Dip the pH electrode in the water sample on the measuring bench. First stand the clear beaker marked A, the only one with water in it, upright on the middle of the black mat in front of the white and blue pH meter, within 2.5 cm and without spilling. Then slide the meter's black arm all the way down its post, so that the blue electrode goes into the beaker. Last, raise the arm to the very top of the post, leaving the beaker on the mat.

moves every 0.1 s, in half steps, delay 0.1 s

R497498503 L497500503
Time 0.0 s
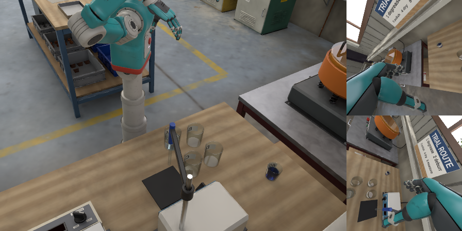C542 R501591435500600500598500480063t510492581i514569582m503570583r492570580l481569568e446593439 L535587496500600500402500520063t510508581i514431582m503430583r492430580l481431568e511572550

Rt500499500i500502500
Rt500495498i500507497m500504498r500502499
R499500504t500489494i500513493m500510495r500507496l500504498
Rt499486491i500515490m500513492r500511494l500507495
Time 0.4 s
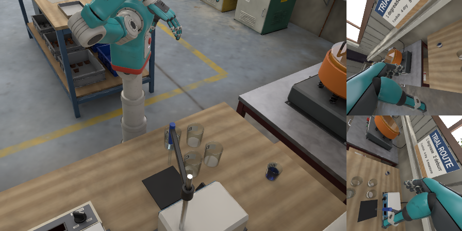C542 R501591435500600500598500480063t510491581i514571582m503571582r492570580l481569568e446593439 L535587496500600500402500520063t510508581i514431582m503430583r492430580l481431568e511572550

Rt500488490i500513490m500512491r500515490l499511491
Ri500508493m500509493l498511489
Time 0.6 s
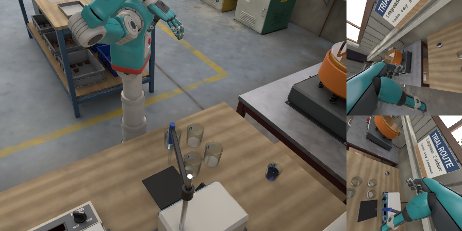C542 R501591435500600500598500480063t510483576i514579577m503579578r492576577l482571566e446593439 L535587496500600500402500520063t510508581i514431582m503430583r492430580l481431568e511572550

Ri500504495r500507494
Ri500502497m500503498l499504495
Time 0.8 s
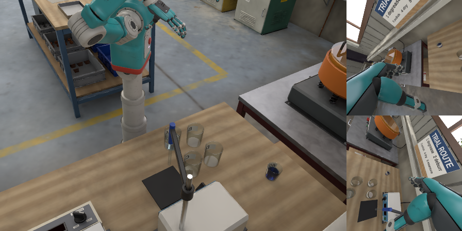C542 R501591435500600500598500480063t510477571i514585573m502585573r492585571l481579560e446593439 L535587496500600500402500520063t510508581i514431582m503430583r492430580l481431568e511572550

Ri500502497
Ri500502497l499502497
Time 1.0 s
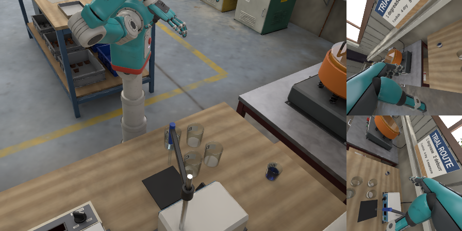C542 R501591435500600500598500480063t510476570i514585573m502588571r492588568l480581557e446593439 L535587496500600500402500520063t510508581i514431582m503430583r492430580l481431568e511572550

Ri500502497
Ri500502497
Ri500502497e517514487
Ri500502497e531526479
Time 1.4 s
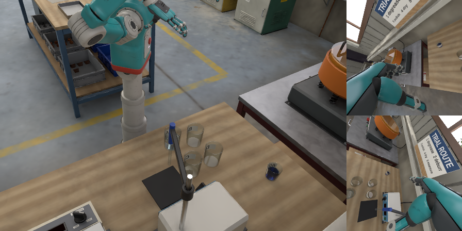C542 R501591435500600500598500480063t510476569i513586573m502588571r492588568l480582556e446593439 L535587496500600500402500520063t510508581i514431582m503430583r492430580l481431568e511572550

Ri501502497e532524481
Ri501502497e525518488
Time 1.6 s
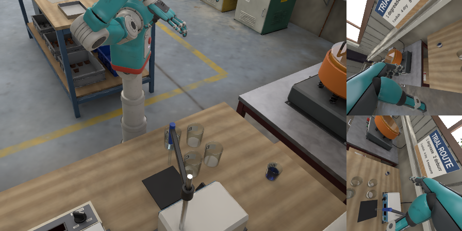C542 R501591435500600500598500480063t510476569i513586573m502588571r492588568l480582556e449595437 L534587496500600500402500520063t510508581i514431582m503430583r492430580l481431568e511572550

Ri500502497e525512489
R496498505i500501497e522512491
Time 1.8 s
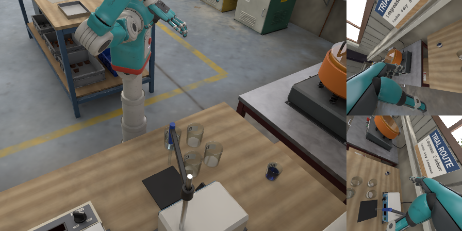C542 R501591435500600500598500480063t510476569i514586573m502588571r492588568l479582556e451597436 L535587496500600500402500520063t510508581i514431582m503430583r492430580l481431568e511572550

Re517510493
Re515510494
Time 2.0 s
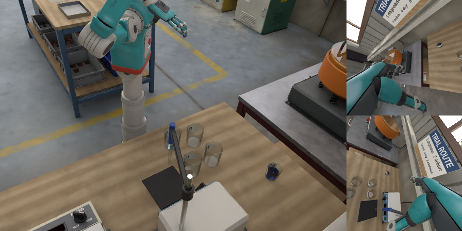C542 R501591435500600500598500480063t510476569i514587572m502588571r492588568l479582555e454598435 L535587496500600500402500520063t510508581i514431582m503430583r492430580l481431568e511572550

hold
Re516508495
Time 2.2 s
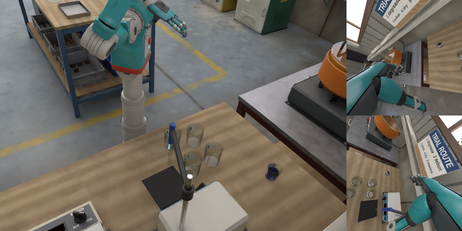C542 R501591435500600500598500480063t510476569i514587570m502588571r492588568l479582555e455599434 L535587496500600500402500520063t510508581i514431582m503430583r492430580l481431568e511572550

R502514505501504496500t500504505i500496504m500495504r500495504l501497504
R514544507507514492500
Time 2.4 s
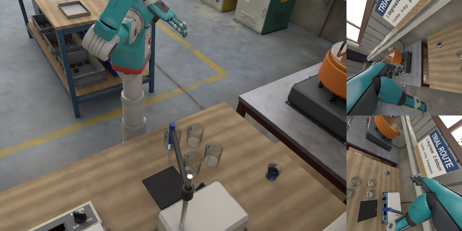C542 R501591435500600500598500480063t510476569i514587570m502588571r492588568l479582555e456600434 L534587496500600500402500520063t510508581i514431582m503430583r492430580l481431568e511572550

R525572508512522489500m500495504r500495504
R531590508515528486500t500503501i500498501m500499500l501499501
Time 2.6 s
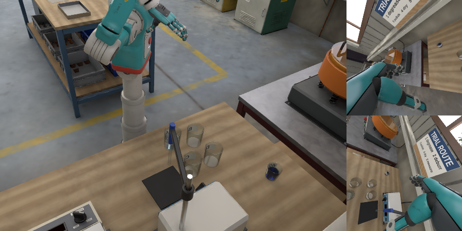C542 R503596436502600502597498476063t510478573i514584573m502584574r492585571l480580558e456604433 L535587496500600500402500520063t510508581i514431582m503430583r492430580l481431568e511572550

R532598507516530484500t501516507i500491504m500495501
R533600503517530482500t500502500i500498501m500499500
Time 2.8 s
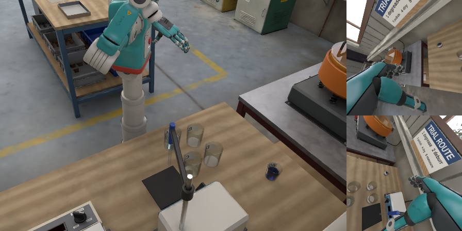C542 R506605436507599507594496466063t510480574i514583574m502583575r492583573l480579559e455612432 L535587496500600500402500520063t510508581i514431582m503430583r492430580l481431568e511572550

R534598495517532482500t500511505i500492504m500495502e476570513
R536594483516532484500t500492495i500504498m500502500
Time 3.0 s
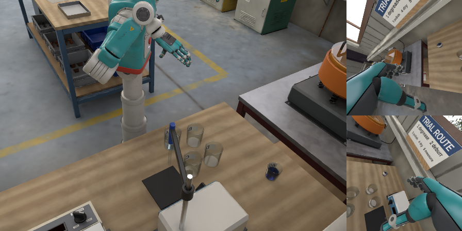C542 R510616436514598512589492455063t510488578i514578576m503580575r492582573l481579559e453621432 L535587496500600500402500520063t510508581i514431582m503430583r492430580l481431568e511572550

R535596478516530484500t500501501i500498501m500499501
R532602479514530484500t500492496i500505497m500503499
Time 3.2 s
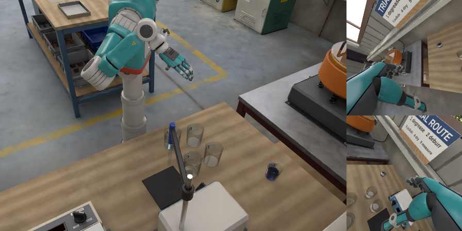C542 R514626435522596516583491445063t510488578i514577577m503579576r492582573l481579559e451627434 L535587496500600500402500520063t510508581i514431582m503430583r492430580l481431568e511572550

R524606485513530486500
R515610493513528486500
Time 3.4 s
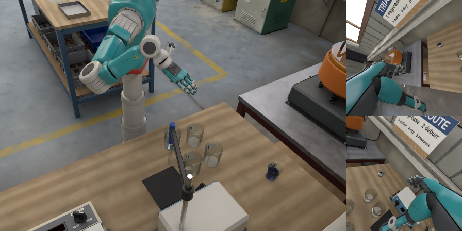C542 R518636432529594519576489436063t510485577i514578576m503580576r492582573l481579559e448633436 L535587496500600500402500520063t510508581i514431582m503430583r492430580l481431568e511572550

R508610503513526486500
R497610514513526487500
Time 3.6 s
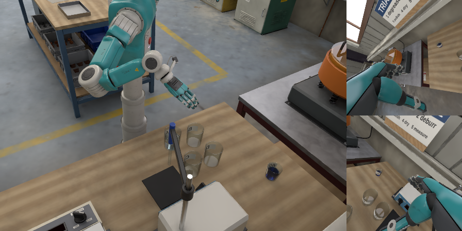C542 R520648431536591520568489428063t510481575i514581574m503582575r492582573l481579559e446639440 L535587496500600500402500520063t510508581i514431582m503430583r492430580l481431568e511572550

R489608526513526487500
R479606535513526486500
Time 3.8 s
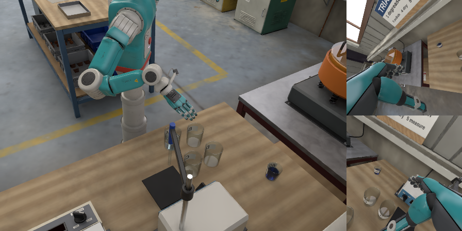C542 R521660432542588521560490421063t510480574i514581574m503582575r492582573l481579559e443645445 L535587496500600500402500520063t510508581i514431582m503430583r492430580l481431568e511572550

R472600545513528486500e471560591
R463592553513530486500
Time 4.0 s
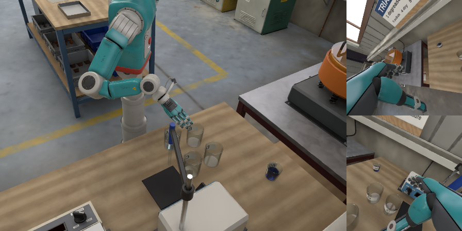C542 R519671435548585521552491415063t510480574i514581574m503582575r492582573l481579559e440653453 L535587496500600500402500520063t510508581i514431582m503430583r492430580l481431568e511572550

R458582555515530486500
R457572551515528486500
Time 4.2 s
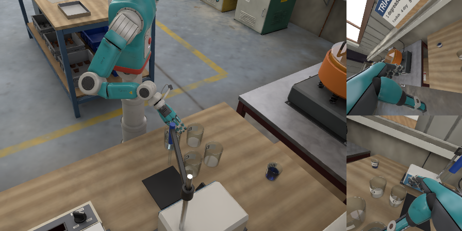C542 R516681440555581520543493410063t510480574i514581574m503582575r492582573l481579559e437658464 L534587496500600500402500520063t510508581i514431582m503430583r492430580l481431568e511572550

R462556542513524487500e483508585
R470542532510520491500e488500559
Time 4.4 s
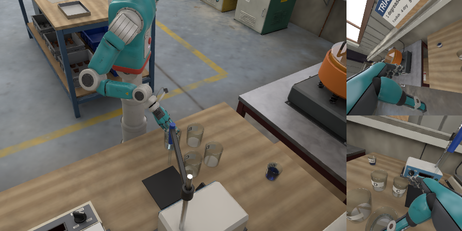C542 R512688446561577519533497406063t510480574i514581574m503582575r492582573l481579559e434661476 L534587497500600500402500520063t510508581i514431582m503430583r492430580l481431568e511572550

R480526521506512494500e493498533
R490510509e498500512
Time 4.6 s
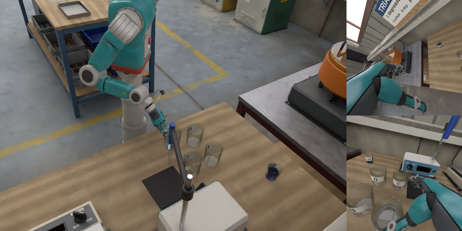C542 R509693449565574517525499403063t510480574i514581574m503582575r492582573l481579559e433661483 L534587497500600500402500520063t510508581i514431582m503430583r492430580l481431568e511572550

Re499500502
hold
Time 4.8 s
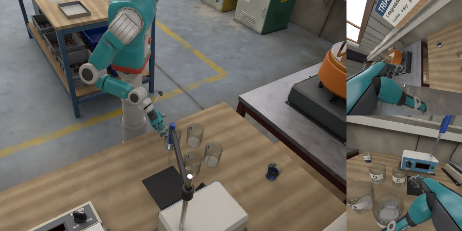C542 R508695450566573516523500403063t510480574i514581574m503582575r492582573l481579559e432660485 L535587496500600500402500520063t510508581i514431582m503430583r492430580l481431568e511572549

hold
L498498506
hold
R497498503
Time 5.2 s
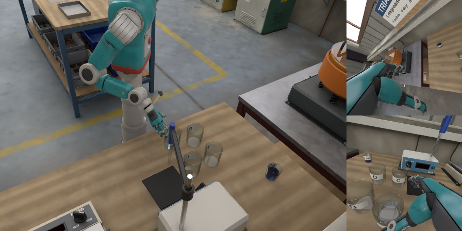C542 R508694450566573516524500403063t510480574i514581574m503582575r492582573l481579559e432660485 L535587497500600500402500520063t510508581i514431582m503430583r492430580l481431568e511572550

hold
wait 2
R511516506e512508496
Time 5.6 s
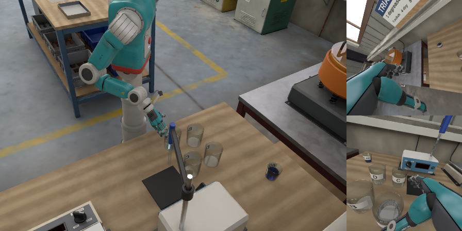C542 R508694450566573516524500403063t510480574i514581574m503582575r492582573l481579559e432660485 L535587497500600500402500520063t510508581i514431582m503430583r492430580l481431568e511572550

R522532510e525516496
R525540508e532520500
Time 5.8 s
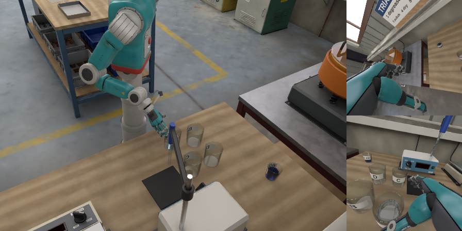C542 R508696450566573516524500403063t510480574i514581574m503582575r492582573l481579559e433661484 L534587497500600500402500520063t510508581i514431582m503430583r492430580l481431568e511572550

R523542508e532518507
R516538508e527516507
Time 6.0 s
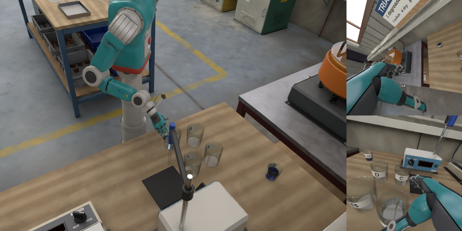C542 R511700451566573516524500403063t510480574i514581574m503582575r492582573l481579559e436663484 L535587497500600500402500520063t510508581i514431582m503430583r492430580l481431568e511572550

R510530508e521512507
R502516505e514506503
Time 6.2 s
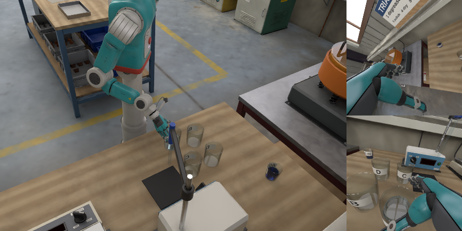C542 R513704452566573516524500403063t510480574i514581574m503582575r492582573l481579559e439664485 L535587497500600500402500520063t510508581i514431582m503430583r492430580l481431568e511572550

R499504502e506502500
Re503502499
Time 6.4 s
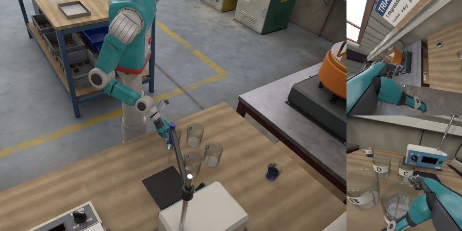C542 R514707452566573516524500403063t510480574i514581574m503582575r492582573l481579559e440665486 L535587497500600500402500520063t510508581i514431582m503430583r492430580l481431568e511572550

hold
hold
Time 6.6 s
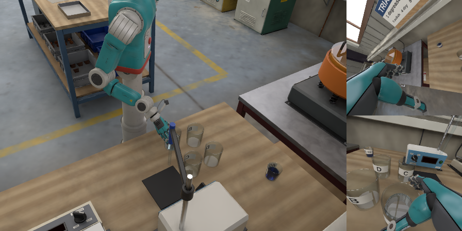C542 R514707452566573516524500403063t510480574i514581574m503582575r492582573l481579559e440665486 L535587497500600500402500520063t510508581i514431582m503430583r492430580l481431568e511572550

Rt500505503i500497502m500495503r500495503l501496504
hold
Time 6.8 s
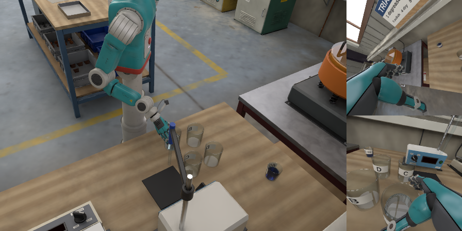C542 R514707452566573516524500403063t510480574i514581574m503582575r492582573l481579559e440665486 L535587497500600500402500520063t510508581i514431582m503430583r492430580l481431568e511572549

Ri500497503m500496504r500495503l500496504
Ri500497502m500496503r500496503l500496503
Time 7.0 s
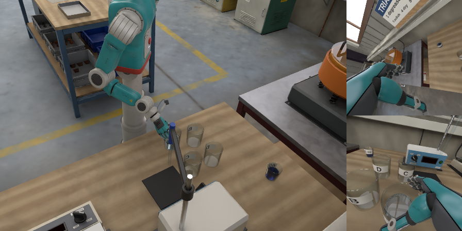C542 R514707452566573516524500403063t510484577i514579576m503578578r492578576l482576562e440665486 L535587497500600500402500520063t510508581i514431582m503430583r492430580l481431568e511572550

Rt500501501i500496503m500495503r500496503l500494504
Rt500501501i500495503m500494503r500495503l500492505
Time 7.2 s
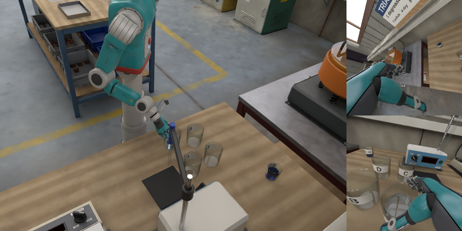C542 R514707452566573516524500403063t510485577i514577577m503576580r492576577l481573564e440665486 L535587497500600500402500520063t510508581i514431582m503430583r492430580l481431568e511572550

Rt500502501m500494502r500494503l500496503
Rt500503502i500495503m500495502r500494502l500498502
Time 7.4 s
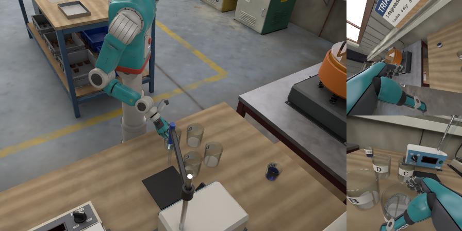C542 R514707452566573516524500403063t510486578i514575579m503572581r492573579l481568567e440665486 L535587497500600500402500520063t510508581i514431582m503430583r492430580l481431568e511572550

Rt500503502i500495503m500495501r500495501l500499501
Rt500504502i500494502r500495500l500497501
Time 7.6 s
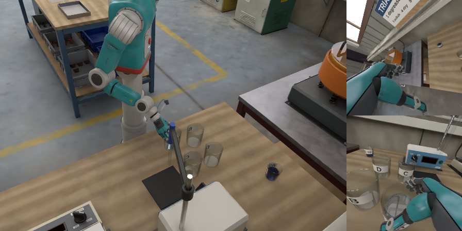C542 R514707452566573516524500403063t510488579i514573581m503569582r492569580l481568568e440665486 L535587497500600500402500520063t510508581i514431582m503430583r492430580l481431568e511572550

Rt500507503i500499501m500495500r500496500l500497502
Rt500505502i500499501m500499500r500497500
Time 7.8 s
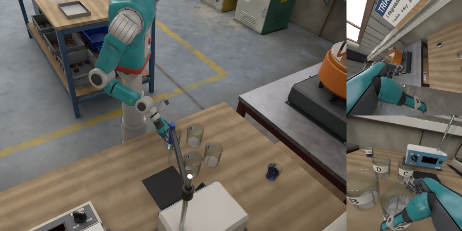C542 R514706452566573516524500403063t510488580i514570582m503568583r492566580l481566569e440665486 L535587496500600500402500520063t510508581i514431582m503430583r492430580l481431568e511572550

Rt499517503i500493502m500496500r500498500
Rt499529503i500484503m500492500r500496501
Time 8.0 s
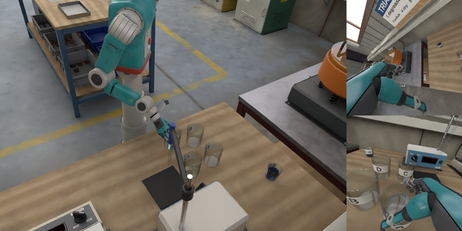C542 R514706452566573516524500403063t511489580i514572581m503568583r492566580l481565570e440665486 L535587497500600500402500520063t510508581i514431582m503430583r492430580l481431568e511572550

Rt499537501i499480504m500489501r501494501
Rm500488500
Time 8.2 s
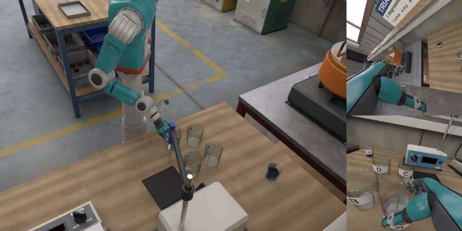C542 R514706452566573516524500403063t511493581i515570582m502567583r491566580l481565570e440665486 L535587497500600500402500520063t510508581i514431582m503430583r492430580l481431568e511572550

Rt500534500i498481503
hold
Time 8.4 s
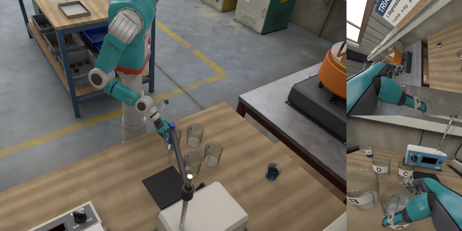C542 R514706452566573516524500403063t511493581i515569582m502567583r492566580l481565570e440665486 L535587497500600500402500520063t510508581i514431582m503430583r492430580l481431568e511572549

hold
R497484497500502500500
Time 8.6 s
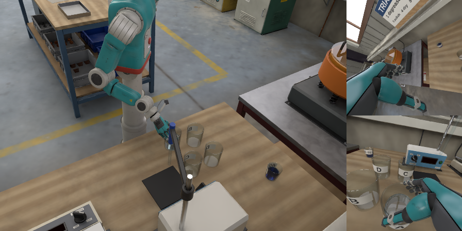C542 R514706452566573516524500403063t511493581i515569582m502567583r492566580l481565570e440665486 L535587497500600500402500520063t510508581i514431582m503430583r492430580l481431568e511572549

R494468487500506500500
R488470462500516500500e493494477
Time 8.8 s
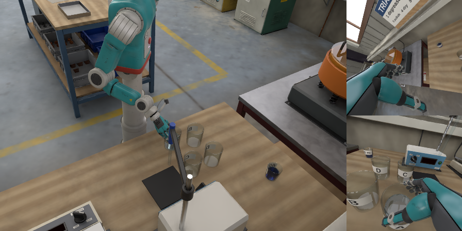C542 R514704451566573515523500403063t511493581i514569582m502567583r491566580l481565570e440665486 L535587497500600500402500520063t510508581i514431582m503430583r492430580l481431568e511572549

R480480436500524500500t499533500m501488500r501493501e497494461
R477490420500530500500e503496454
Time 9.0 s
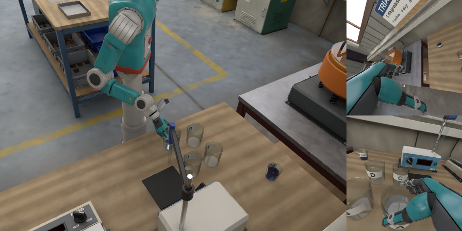C542 R512702446567573511516500401063t510493581i514569582m502567583r491566580l481565570e439664484 L535587497500600500402500520063t510508581i514431582m503430583r492430580l481431568e511572549

R476496416500532500500e510500463
R476498416498532499500e518504472
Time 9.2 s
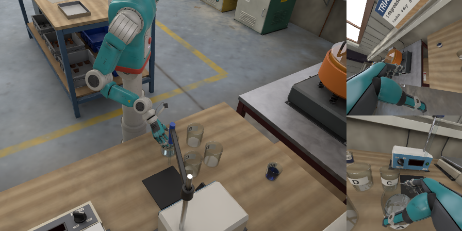C542 R510701437568573504505500400063t510493581i514569582m502567583r491566581l481565570e439664479 L534587496500600500402500520063t510508581i514431582m503430583r492430580l481431568e511572550

R476498416498532499500e523506476
R477498418500532500500e528506474
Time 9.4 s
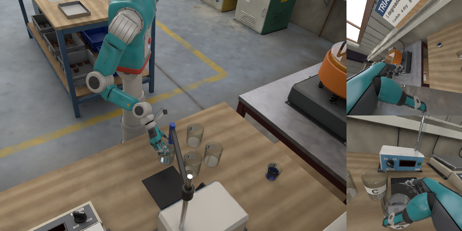C542 R508701428568573496494500400063t509493581i514569582m502567583r491566581l481565570e440664476 L535587496500600500402500520063t510508581i514431582m503430583r492430580l481431568e511572550

R479498419500532500500e533506471
R486500423500530500500
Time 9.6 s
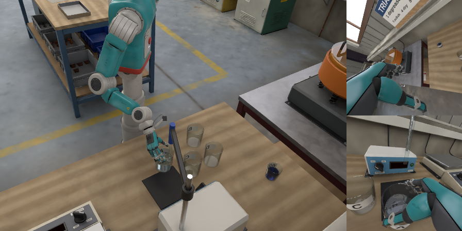C542 R506701419567573488482500402063t509493581i514569582m502567583r491566581l481565570e443665474 L535587497500600500402500520063t510508581i514431582m503430583r492430580l481431568e511572550

R499500430500524500500
R515502444500518500500t501532500i498482502m501487500r502493501
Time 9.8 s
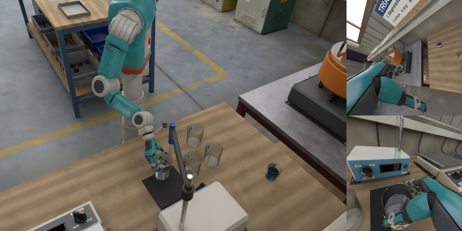C542 R505702410566573481472500404063t509493581i514569582m502567583r491566581l481565570e447665471 L535587496500600500402500520063t510508581i514431582m503430583r492430580l481431568e511572550

R524504455500514500500
R522510472498510499500
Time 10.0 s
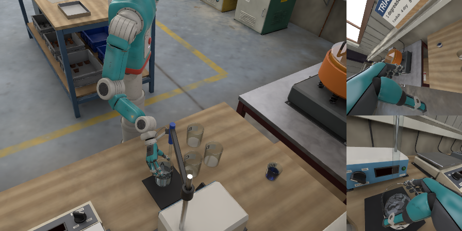C542 R507702404564573477466501406063t509493581i514568582m502567583r491566581l481565570e452666467 L535587496500600500402500520063t510508581i514431582m503430583r492430580l481431568e511572550

R513514486
R505510498
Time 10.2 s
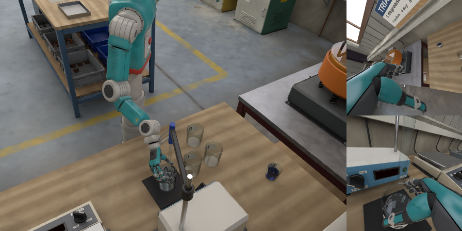C542 R509704401564573475463500407063t509493581i513568582m502567583r492566581l481565570e457666466 L535587496500600500402500520063t510508581i514431582m503430583r492430580l481431568e511572550

R499502502500500500500
hold
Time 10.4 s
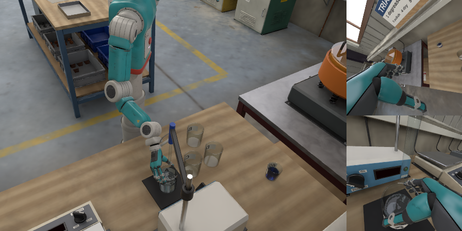C542 R510705401564573475463500407063t510493581i513568582m502567583r492566581l481565570e459666465 L535587497500600500402500520063t510508581i514431582m503430583r492430580l481431568e511572550

hold
R499498502
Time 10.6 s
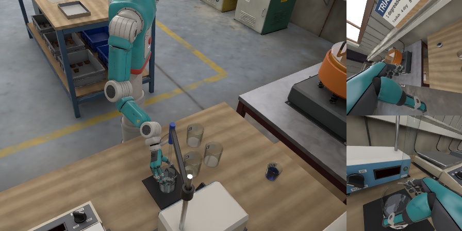C542 R509705401564573475463500407063t510493581i514568582m502567583r492566581l481565570e459666465 L534587497500600500402500520063t510508581i514431582m503430583r492430580l481431568e511572550

hold
hold
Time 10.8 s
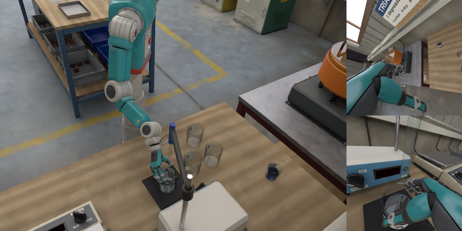C542 R510705401564573475463500407063t510493581i513568582m502567583r492566581l481565570e459666465 L535587496500600500402500520063t510508581i514431582m503430583r492430580l481431568e511572550

Rt500516503i499492502m501494501r501497501
R499500504t499500500i500499500m500500501r500499500
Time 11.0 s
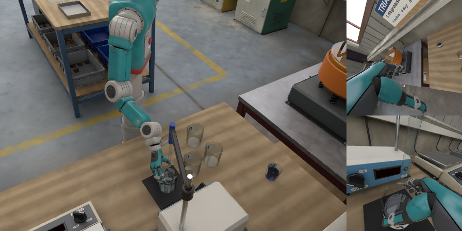C542 R510705401564573475463500407063t510493581i514568582m502567583r492566581l481565570e459666465 L535587496500600500402500520063t510508581i514431582m503430583r492430580l481431568e511572550

Rt500498500i500502500m500502500r500502500l500502499
Rt500497499i500503499m500504498r500504499l500503498
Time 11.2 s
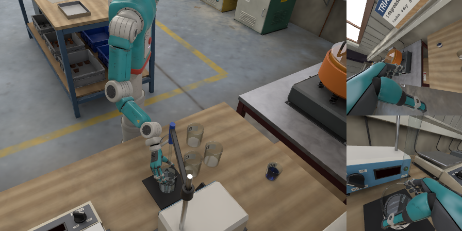C542 R510705401564573475463500407063t510491581i514569582m503568583r492567581l481565570e459666465 L535587496500600500402500520063t510508581i514431582m503430583r492430580l481431568e511572550

Rt500494497i500509495m500511494r500510496l500511493
R495496502t499490493i500511492m500511493r500512494l500510493
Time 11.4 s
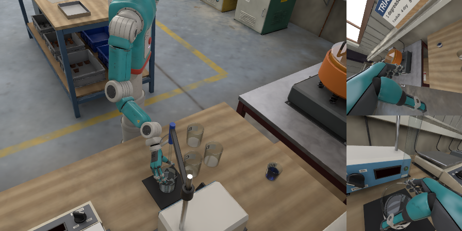C542 R510705401564573475463500407063t510489580i514572581m503570582r492569580l482566569e459666465 L535587497500600500402500520063t510508581i514431582m503430583r492430580l481431568e511572550

R490488505t498492495i500509494m500508496r500509495
R482476509t499497497i500504497m500503498
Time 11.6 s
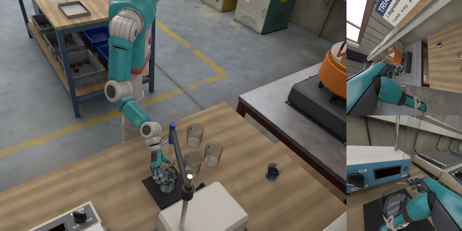C542 R509705401564573475463500407063t510482576i514579576m502579577r492578576l481574564e459666465 L535587496500600500402500520063t510508581i514431582m503430583r492430580l481431568e511572550

R475462511t500501500i500500501l500503497
R470454513i500499501
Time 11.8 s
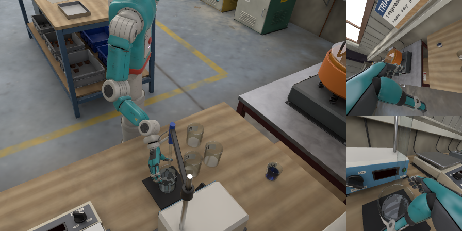C542 R507702402564573475463500407063t509481575i514581575m502580577r492580575l481575563e457666466 L535587496500600500402500520063t510508581i514431582m503430583r492430580l481431568e511572550

R470450513
R474454514e461488497
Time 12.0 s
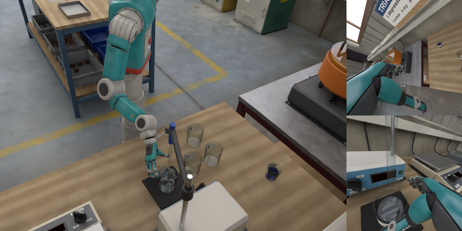C542 R504697403564573475463500407063t509482575i514580576m502580577r492580575l482576562e452665466 L535587497500600500402500520063t510508581i514431582m503430583r492430580l481431568e511572550

R484470509
hold
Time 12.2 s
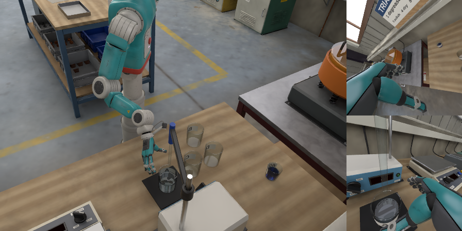C542 R502693404564573475463500407063t510482575i514580576m502580577r492580575l482576562e448664467 L535587497500600500402500520063t510508581i514431582m503430583r492430580l481431568e511572550

R497496501
hold
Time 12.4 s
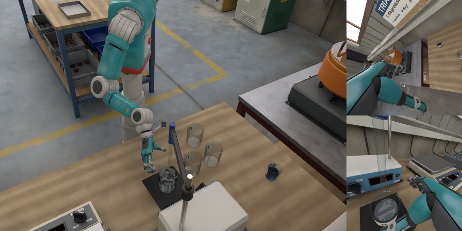C542 R502692404564573475463500407063t510482575i514580576m502580577r492580575l482577561e447664466 L535587496500600500402500520063t510508581i514431582m503430583r492430580l481431568e511572550

hold
R496480499503504491500t500507505i500488507m500488506r500488506l500490507
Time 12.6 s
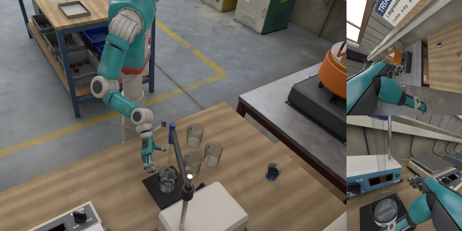C542 R502692404564573475463500407063t510482575i514580576m502580577r492580575l482577561e447664466 L535587496500600500402500520063t510508581i514431582m503430583r492430580l481431568e511572550

R493462496508508482500t500511506
R491448490514512473500i500486505m500488505r500488504l500488507
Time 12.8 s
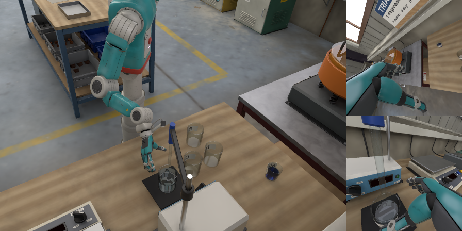C542 R502690403566571475462503408063t510485578i514575579m502575580r492574578l482571566e446664466 L535587497500600500402500520063t510508581i514431582m503430583r492430580l481431568e511572550

R491440490515514469500t500512503i500487502m500489502r500489501l500490504
R491436489515516467500t500512501i500488500m500487500r500488500l500495502
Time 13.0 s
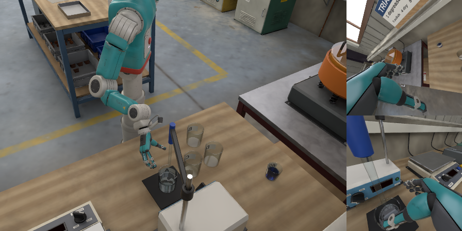C542 R501684402572565475458512410063t509492581i514566583m503568583r492567580l482563570e445663465 L535587497500600500402500520063t510508581i514431582m503430583r492430580l481431568e511572550

R491434489515516467500i500496500r500495500l500496501
R491434489515514467500i500496500m500495500r500495500
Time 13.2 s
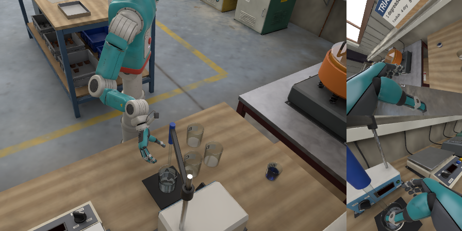C542 R500677400578558475455522413049t509500582i514558583m503559583r492559580l482558572e445662465 L535587496500600500402500520063t510508581i514431582m503430583r492430580l481431568e511572550

R491436489514514467500t500504500m500498500e501492484
R489436488515516467500t501505500i500496500
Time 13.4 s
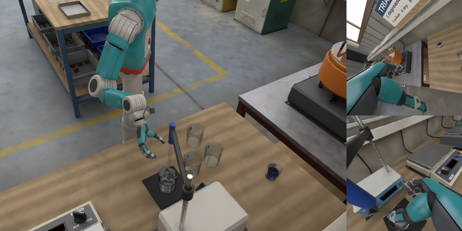C542 R500670399583549474454533417044t509503582i514557583m503556583r492558580l483555573e445662463 L535587496500600500402500520063t510508581i514431582m503430583r492430580l481431568e511572550

R491436490515516467500t501516499i500491499m500495499
R491436490515516467500t501507500i500496500m500498500
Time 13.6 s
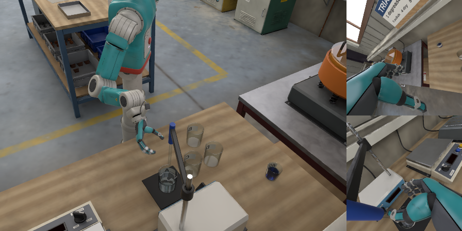C542 R499664397587541471454543422039t510506582i514555583m503556583r492556580l483555573e445661462 L535587496500600500402500520063t510508581i514431582m503430583r492430580l481431568e511572550

R491436489514514467500t500497500i500502500m500501500
R496440488513514468500
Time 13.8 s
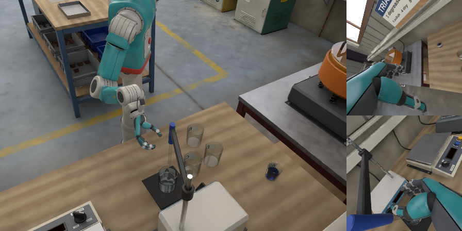C542 R498657396589532468455552427029t510513582i514551583m503553582r492556580l483556573e447661460 L535587496500600500402500520063t510508581i514431582m503430583r492430580l481431568e511572550

R503448486515514469500l499502499
R515464480515514469500t500498500
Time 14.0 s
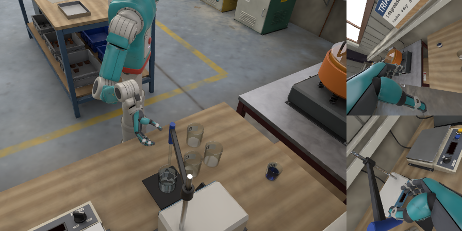C542 R498651394591523465458561432038t510507582i514555583m503555582r492556580l482556573e449660458 L535587497500600500402500520063t510508581i514431582m503430583r492430580l481431568e511572550

R528480474514514471500
R543500473510510478500e539494479
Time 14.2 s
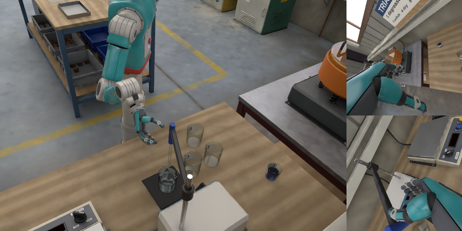C542 R500647392591515462462569438039t510506582i514555583m503556582r492556580l482556573e453660456 L535587496500600500402500520063t510508581i514431582m503430583r492430580l481431568e511572550

R553514476505508485500e539494484
R548518485503504491500l500502499
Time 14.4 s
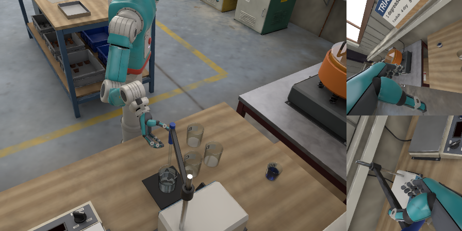C542 R505648388591510459465573441039t510506582i514555583m503556582r492556580l482555573e457659453 L535587496500600500402500520063t510508581i514431582m503430583r492430580l481431568e511572550

R536516493
R519510500
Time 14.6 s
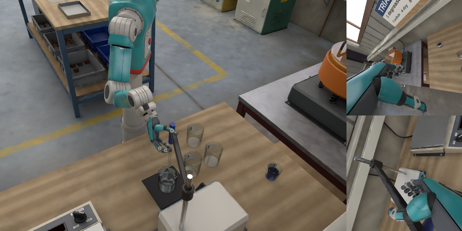C542 R510650386590508458467575443039t510506582i514555583m503556582r492556580l482555573e460659453 L535587496500600500402500520063t510508581i514431582m503430583r492430580l481431568e511572550

hold
R499500504
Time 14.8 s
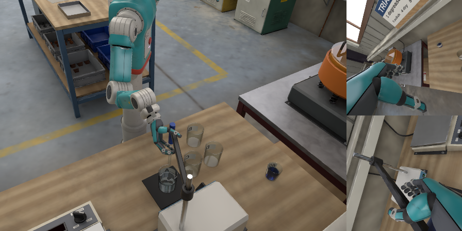C542 R512651386590508458467575443039t510506582i514555583m503556582r492556580l483555573e462659452 L535587496500600500402500520063t510508581i514431582m503430583r492430580l481431568e511572550

L497500503
hold
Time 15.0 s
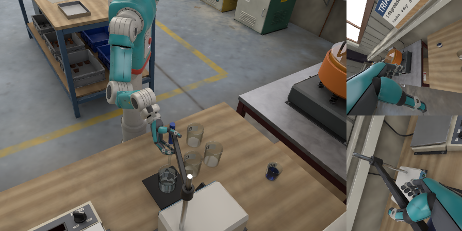C542 R512651386590508458467575443039t510506582i514555583m503556582r492556580l483555573e462659452 L535587497500600500402500520063t510508581i514431582m503430583r492430580l481431568e511572550

Rt500505500i500495500m500495500r500495500l499499499
Rl499499499
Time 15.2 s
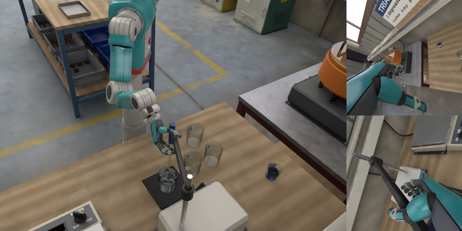C542 R512651386590508458467575443039t510506582i514555583m503556582r492556580l483555573e462659452 L535587496500600500402500520063t510508581i514431582m503430583r492430580l481431568e511572550

Rt500505500i500495500m500495500r500495500l499500499
Rt500504500i500495500m500495500r500495500l499502499
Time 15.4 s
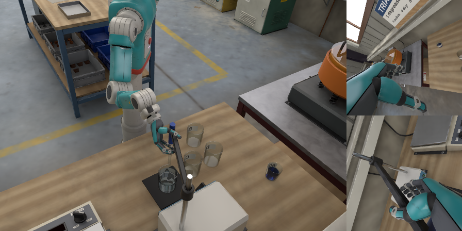C542 R512651386590508458467575443031t510510582i514551583m503552582r492552580l482552574e462659452 L535587496500600500402500520063t510508581i514431582m503430583r492430580l481431568e511572550

Rt500504500i500495500m500495500r500495500l500502498
Rt500504500i500501500m500495500r500495500l500504499
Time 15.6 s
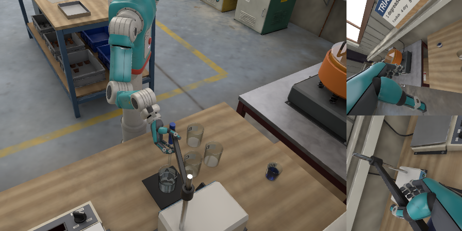C542 R512651386590508458467575443027t510512582i514550583m503549582r492549580l482552574e462659453 L535587496500600500402500520063t510508581i514431582m503430583r492430580l481431568e511572550

Rt500504500i500501500m500495500r500495500l500506498
Rt500504500m500496500r500495500
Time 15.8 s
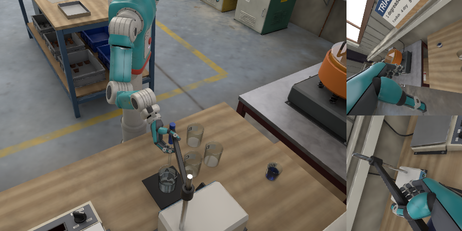C542 R512651386590508458467575443024t510514582i514550583m503546582r492546580l482555573e462659453 L535587496500600500402500520063t510508581i514431582m503430583r492430580l481431568e511572550

Rt500504500m500495500r500495500
Rt500499500m500495500r500495500
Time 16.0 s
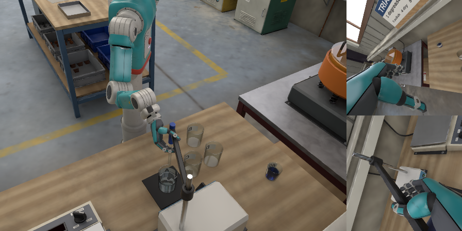C542 R512651386590508458467575443021t510516582i514551583m503543582r492543580l482558572e462659453 L535587497500600500402500520063t510508581i514431582m503430583r492430580l481431568e511572550

Rm500495500r500495500
Rt499501500m500499500
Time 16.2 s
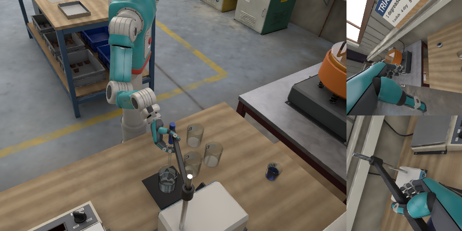C542 R512651386590508458467575443021t510515582i514551583m503541583r492540580l482559572e462659453 L535587496500600500402500520063t510508581i514431582m503430583r492430580l481431568e511572550

Rt501517495i500491498m500497498r500501500l500498501
Rt502527490i500486497m500494497l500497501
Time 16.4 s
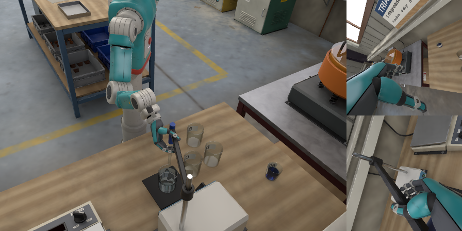C542 R512651386590508458467575443020t510515582i514551583m502540583r492538580l482559572e462659452 L535587496500600500402500520063t510508581i514431582m503430583r492430580l481431568e511572550

R499508504t502522491i500488497l500498501
R497528503t501523489i500486496m501493496
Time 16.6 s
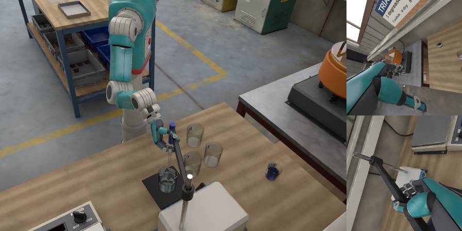C542 R512651386590508458467575443015t512520582i514549583m502540582r492540580l482557572e462659452 L535587497500600500402500520063t510508581i514431582m503430583r492430580l481431568e511572550

R496550501t500525487i500484495m501492496
R496566501t500527484i499482494m501491495
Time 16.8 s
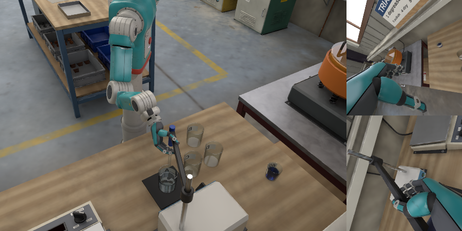C542 R512655386591508458467575443013t514521581i514548582m502539582r492540580l482557573e462660453 L535587497500600500402500520063t510508581i514431582m503430583r492430580l481431568e511572550

R497576503t500531481i499480493m501490495
R497580503t501533478i500479492
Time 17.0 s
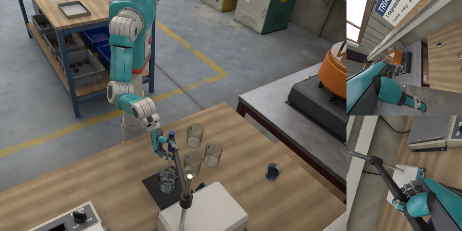C542 R512662386591508458467575443012t514521581i513547582m502539582r492540580l482557573e462661456 L535587497500600500402500520063t510508581i514431582m503430583r492430580l481431568e511572550

R495574502t500532478m501489494e498508512
R496560501t499534476i501479491m500486493r500497500e498502506
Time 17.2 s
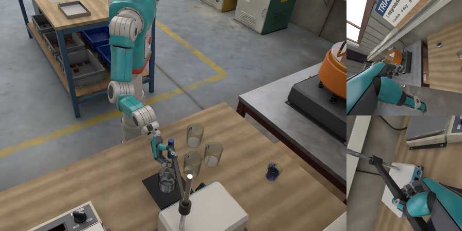C542 R513671387591508458467575443011t515521581i514546582m504538582r492540580l482557573e462663458 L535587497500600500402500520063t510508581i514431582m503430583r492430580l481431568e510572550

R496546501i498480492m499488494
R496530499
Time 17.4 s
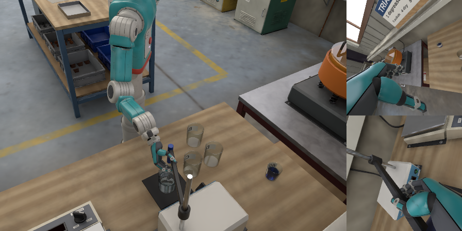C542 R512676387591508458467575443010t516521581i513545582m504538582r492539581l482557573e462663459 L535587497500600500402500520063t510508581i514431582m503430583r492430580l481431568e510572550

R496516499
R496506499
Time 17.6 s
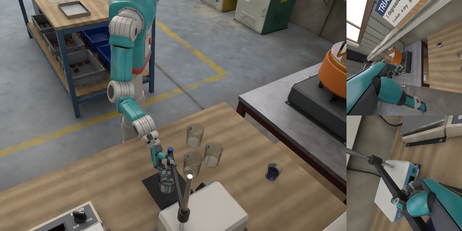C542 R512679387591508458467575443010t517521581i512543582m505538582r492538580l482557573e462663459 L535587497500600500402500520063t510508581i514431582m503430583r492430580l481431568e511572550

Rt496536475m498488493
hold
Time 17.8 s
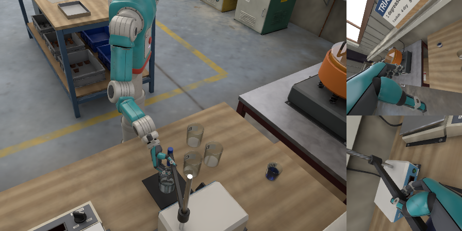C542 R512679387591508458467575443010t517520582i512543582m505538582r492538580l482557573e462663459 L535587497500600500402500520063t510508581i514431582m503430583r492430580l481431568e511572550

hold
R496486501
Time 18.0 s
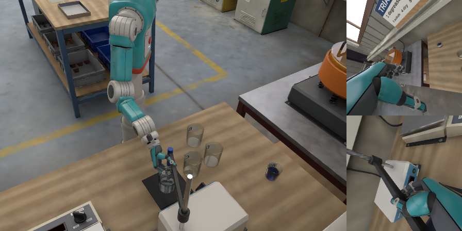C542 R512679387590507458467575442010t516520582i512543582m504537582r492538580l482557573e462663459 L535587497500600500402500520063t510508581i514431582m503430583r492430580l481431568e511572550

R496468501
R496446499
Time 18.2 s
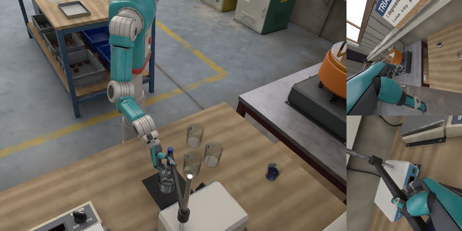C542 R512678387591509458467575443010t515522581i511545582m504539583r492538580l482557573e462663459 L535587497500600500402500520063t510508581i514431582m503430583r492430580l481431568e511572550

R496430499t496533476i502479491m500485491
R496422499
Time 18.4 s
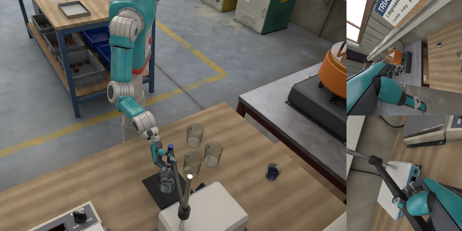C542 R512673387591509458467575443010t515523581i511545582m503539583r492538580l482557573e462663459 L535587496500600500402500520063t510508581i514431582m503430583r492430580l481431568e511572550

R496420499
R496420501e502484475
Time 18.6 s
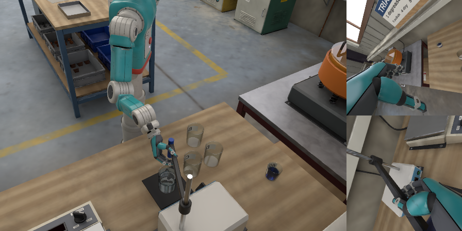C542 R512666387591509458467575443010t514523581i512546583m502539583r492538580l482557573e462662458 L535587497500600500402500520063t510508581i514431582m503430583r492430580l481431568e510572550

R496422501e502482471
R496422501e506480470
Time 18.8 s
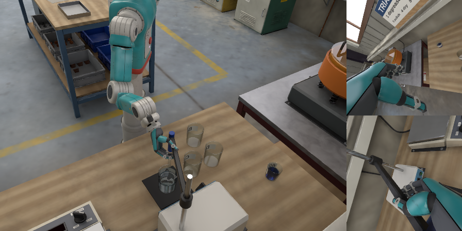C542 R512658387590509458467576443010t514523581i512546583m502539582r492538580l482557573e462661456 L535587497500600500402500520063t510508581i514431582m503430583r492430580l481431568e510572550

R496424501e510478472
R496436501e509478474
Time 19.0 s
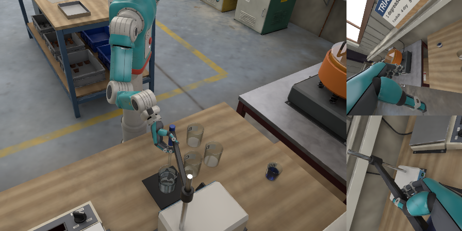C542 R512651387591509458467576444010t514523581i512546583m502539582r492538580l482557573e462659453 L535587496500600500402500520063t510508581i514431582m503430583r492430580l481431568e510572550

R496450501
R496464501
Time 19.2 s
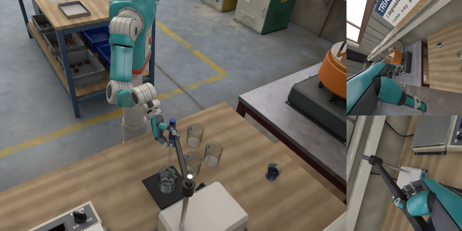C542 R512646387591509458467576444010t514523581i512546583m502539582r492538580l482557573e463657451 L535587496500600500402500520063t510508581i514431582m503430583r492430580l481431568e510572550

R496474501
R496482501
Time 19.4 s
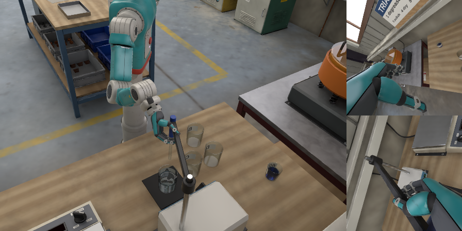C542 R512643387591509458467576444010t514523581i512547583m502539583r492538580l482557573e463656449 L535587496500600500402500520063t510508581i514431582m503430583r492430580l481431568e510572550

hold
Rt497531478i501476489m502483490
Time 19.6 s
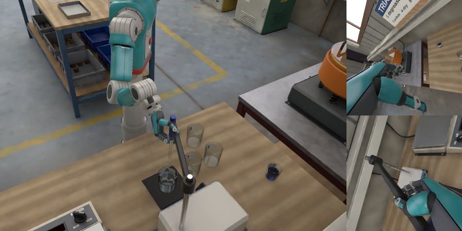C542 R513643387591509459467576444010t513524581i512548583m501540583r492538580l482557573e463656449 L535587496500600500402500520063t510508581i514431582m503430583r492430580l481431568e510572550

hold
hold
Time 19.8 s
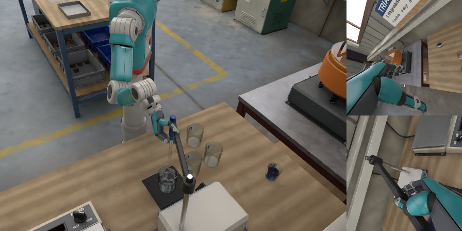C542 R513643387591509459467576444010t513524581i512548583m502540583r492538580l482557573e463656449 L535587496500600500402500520063t510508581i514431582m503430583r492430580l481431568e510572550

R494488498t497518491i501486496m501491496
R494490498t499500500i499500500m499500500
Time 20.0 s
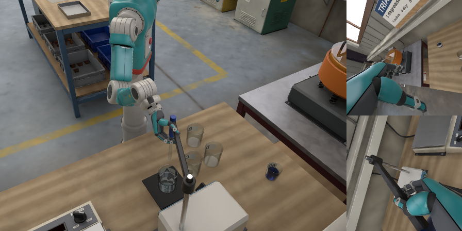C542 R513643387591509459467576444010t513524581i512548583m502540583r492538580l482557573e463656449 L535587496500600500402500520063t510508581i514431582m503430583r492430580l481431568e510572550

R496492501t500498500i499502500m500502500r500502500l500502499
R494494500t500496500i500504500m500504500r500505500l500504499
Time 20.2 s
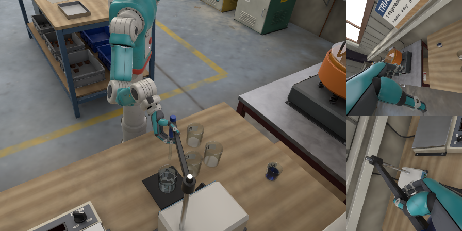C542 R512643387591509458467576444013t513523581i511550583m501542583r492538580l482557573e463656449 L535587497500600500402500520063t510508581i514431582m503430583r492430580l481431568e510572550

R484490503t500488500i501509500m500511499r500515500l500507497
R472484507t498483501i502514500m500515499r500514500l500509496
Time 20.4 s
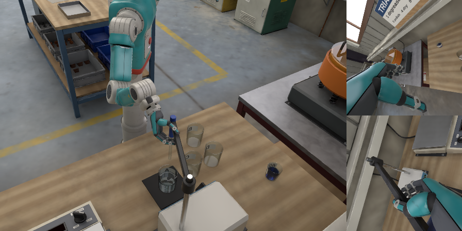C542 R511643386590508458467575443018t513521581i511552583m501545583r492541580l482559572e463656449 L534587496500600500402500520063t510508581i514431582m503430583r492430580l481431568e510572550

R456480517t498487501i503508500m501516498l500506497
R439480524t498493500i502499499m502507499r500507500l500503499
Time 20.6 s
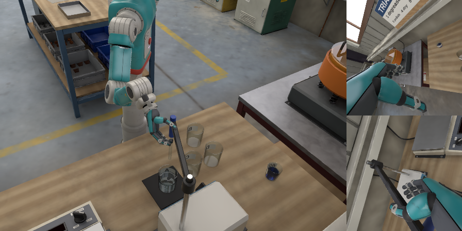C542 R508641387590508458467575443039t512510582i512562583m501555583r492551581l482563571e462656449 L534587496500600500402500520063t510508581i514431582m503430583r492430580l481431568e511572550

R430490533i501494500m501500500r500505500l500499500
R428500537t499499500l500497501
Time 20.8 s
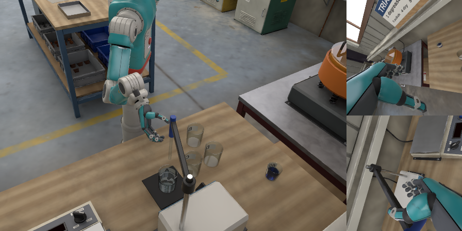C542 R502639389590508458467575443044t511506582i513560583m502560582r492555581l482564570e459657450 L535587497500600500402500520063t510508581i514431582m503430583r492430580l481431568e511572550

R442504533m500497501l500495502e468514527
R460502524
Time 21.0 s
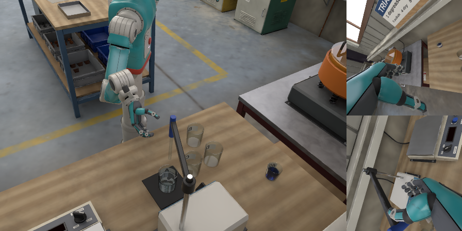C542 R494640393590508458467575443042t511506582i513557583m502558582r492557581l482561571e455659454 L534587497500600500402500520063t510508581i514431582m503430583r492430580l481431568e511572550

R478500514
hold
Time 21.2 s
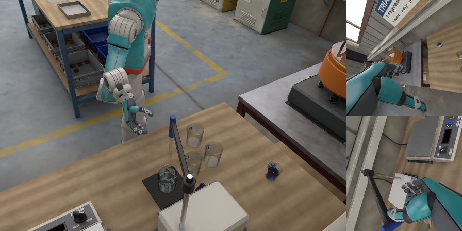C542 R491640395590508458467575443042t510505582i513557583m502557583r492557581l482559572e452660456 L534587497500600500402500520063t510508581i514431582m503430583r492430580l481431568e511572550

hold
hold
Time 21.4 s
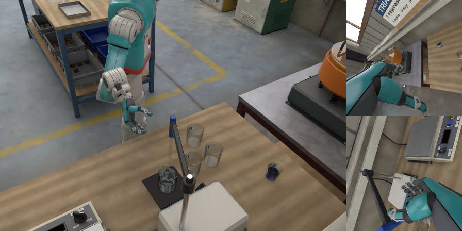C542 R491640395590508458467575443041t510505582i513557583m502556583r492557581l482559572e452660456 L535587496500600500402500520063t510508581i514431582m503430583r492430580l481431568e511572550

hold
hold
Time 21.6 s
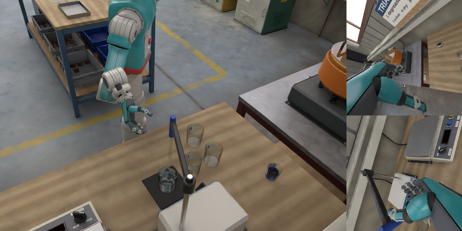C542 R491640395590508458467575443041t510505582i513557583m502556583r492557581l482559572e452660456 L535587496500600500402500520063t510508581i514431582m503430583r492430580l481431568e511572550

hold
hold
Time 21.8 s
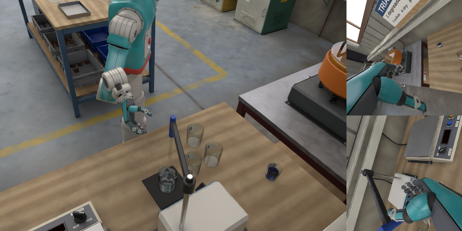C542 R491640395590508458467575443041t510505582i513557583m502556583r492557581l482559572e452660456 L535587496500600500402500520063t510508581i514431582m503430583r492430580l481431568e511572550

hold
hold
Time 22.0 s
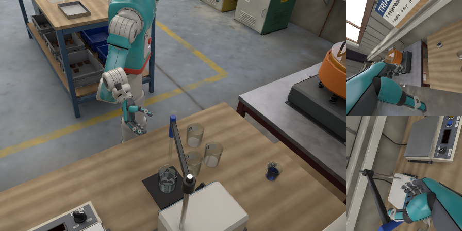C542 R491640395590508458467575443041t510505582i513557583m502556583r492557581l482559572e452660456 L535587496500600500402500520063t510508581i514431582m503430583r492430580l481431568e511572550

hold
hold
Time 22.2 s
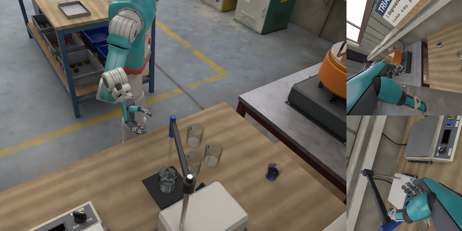C542 R491640395590508458467575443041t510505582i513557583m502556583r492557581l482559572e452660456 L535587496500600500402500520063t510508581i514431582m503430583r492430580l481431568e511572550

hold
hold
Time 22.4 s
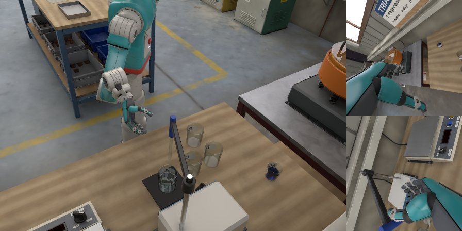C542 R491640395590508458467575443041t510505582i513557583m502556583r492557581l482559572e452660456 L535587496500600500402500520063t510508581i514431582m503430583r492430580l481431568e511572550

hold
hold
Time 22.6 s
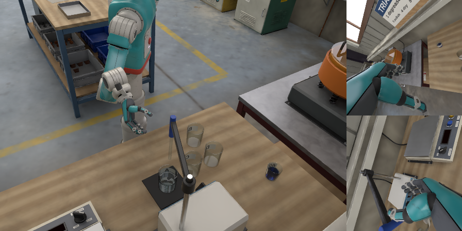C542 R491640395590508458467575443041t510505582i513557583m502556583r492557581l482559572e452660456 L535587496500600500402500520063t510508581i514431582m503430583r492430580l481431568e511572550

hold
hold
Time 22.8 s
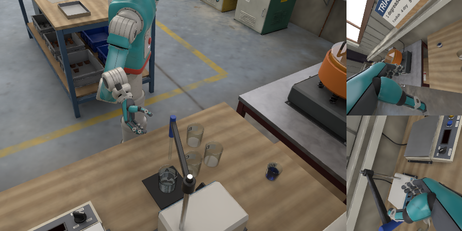C542 R491640395590508458467575443041t510505582i513557583m502556583r492557581l482559572e452660456 L535587496500600500402500520063t510508581i514431582m503430583r492430580l481431568e511572550

done
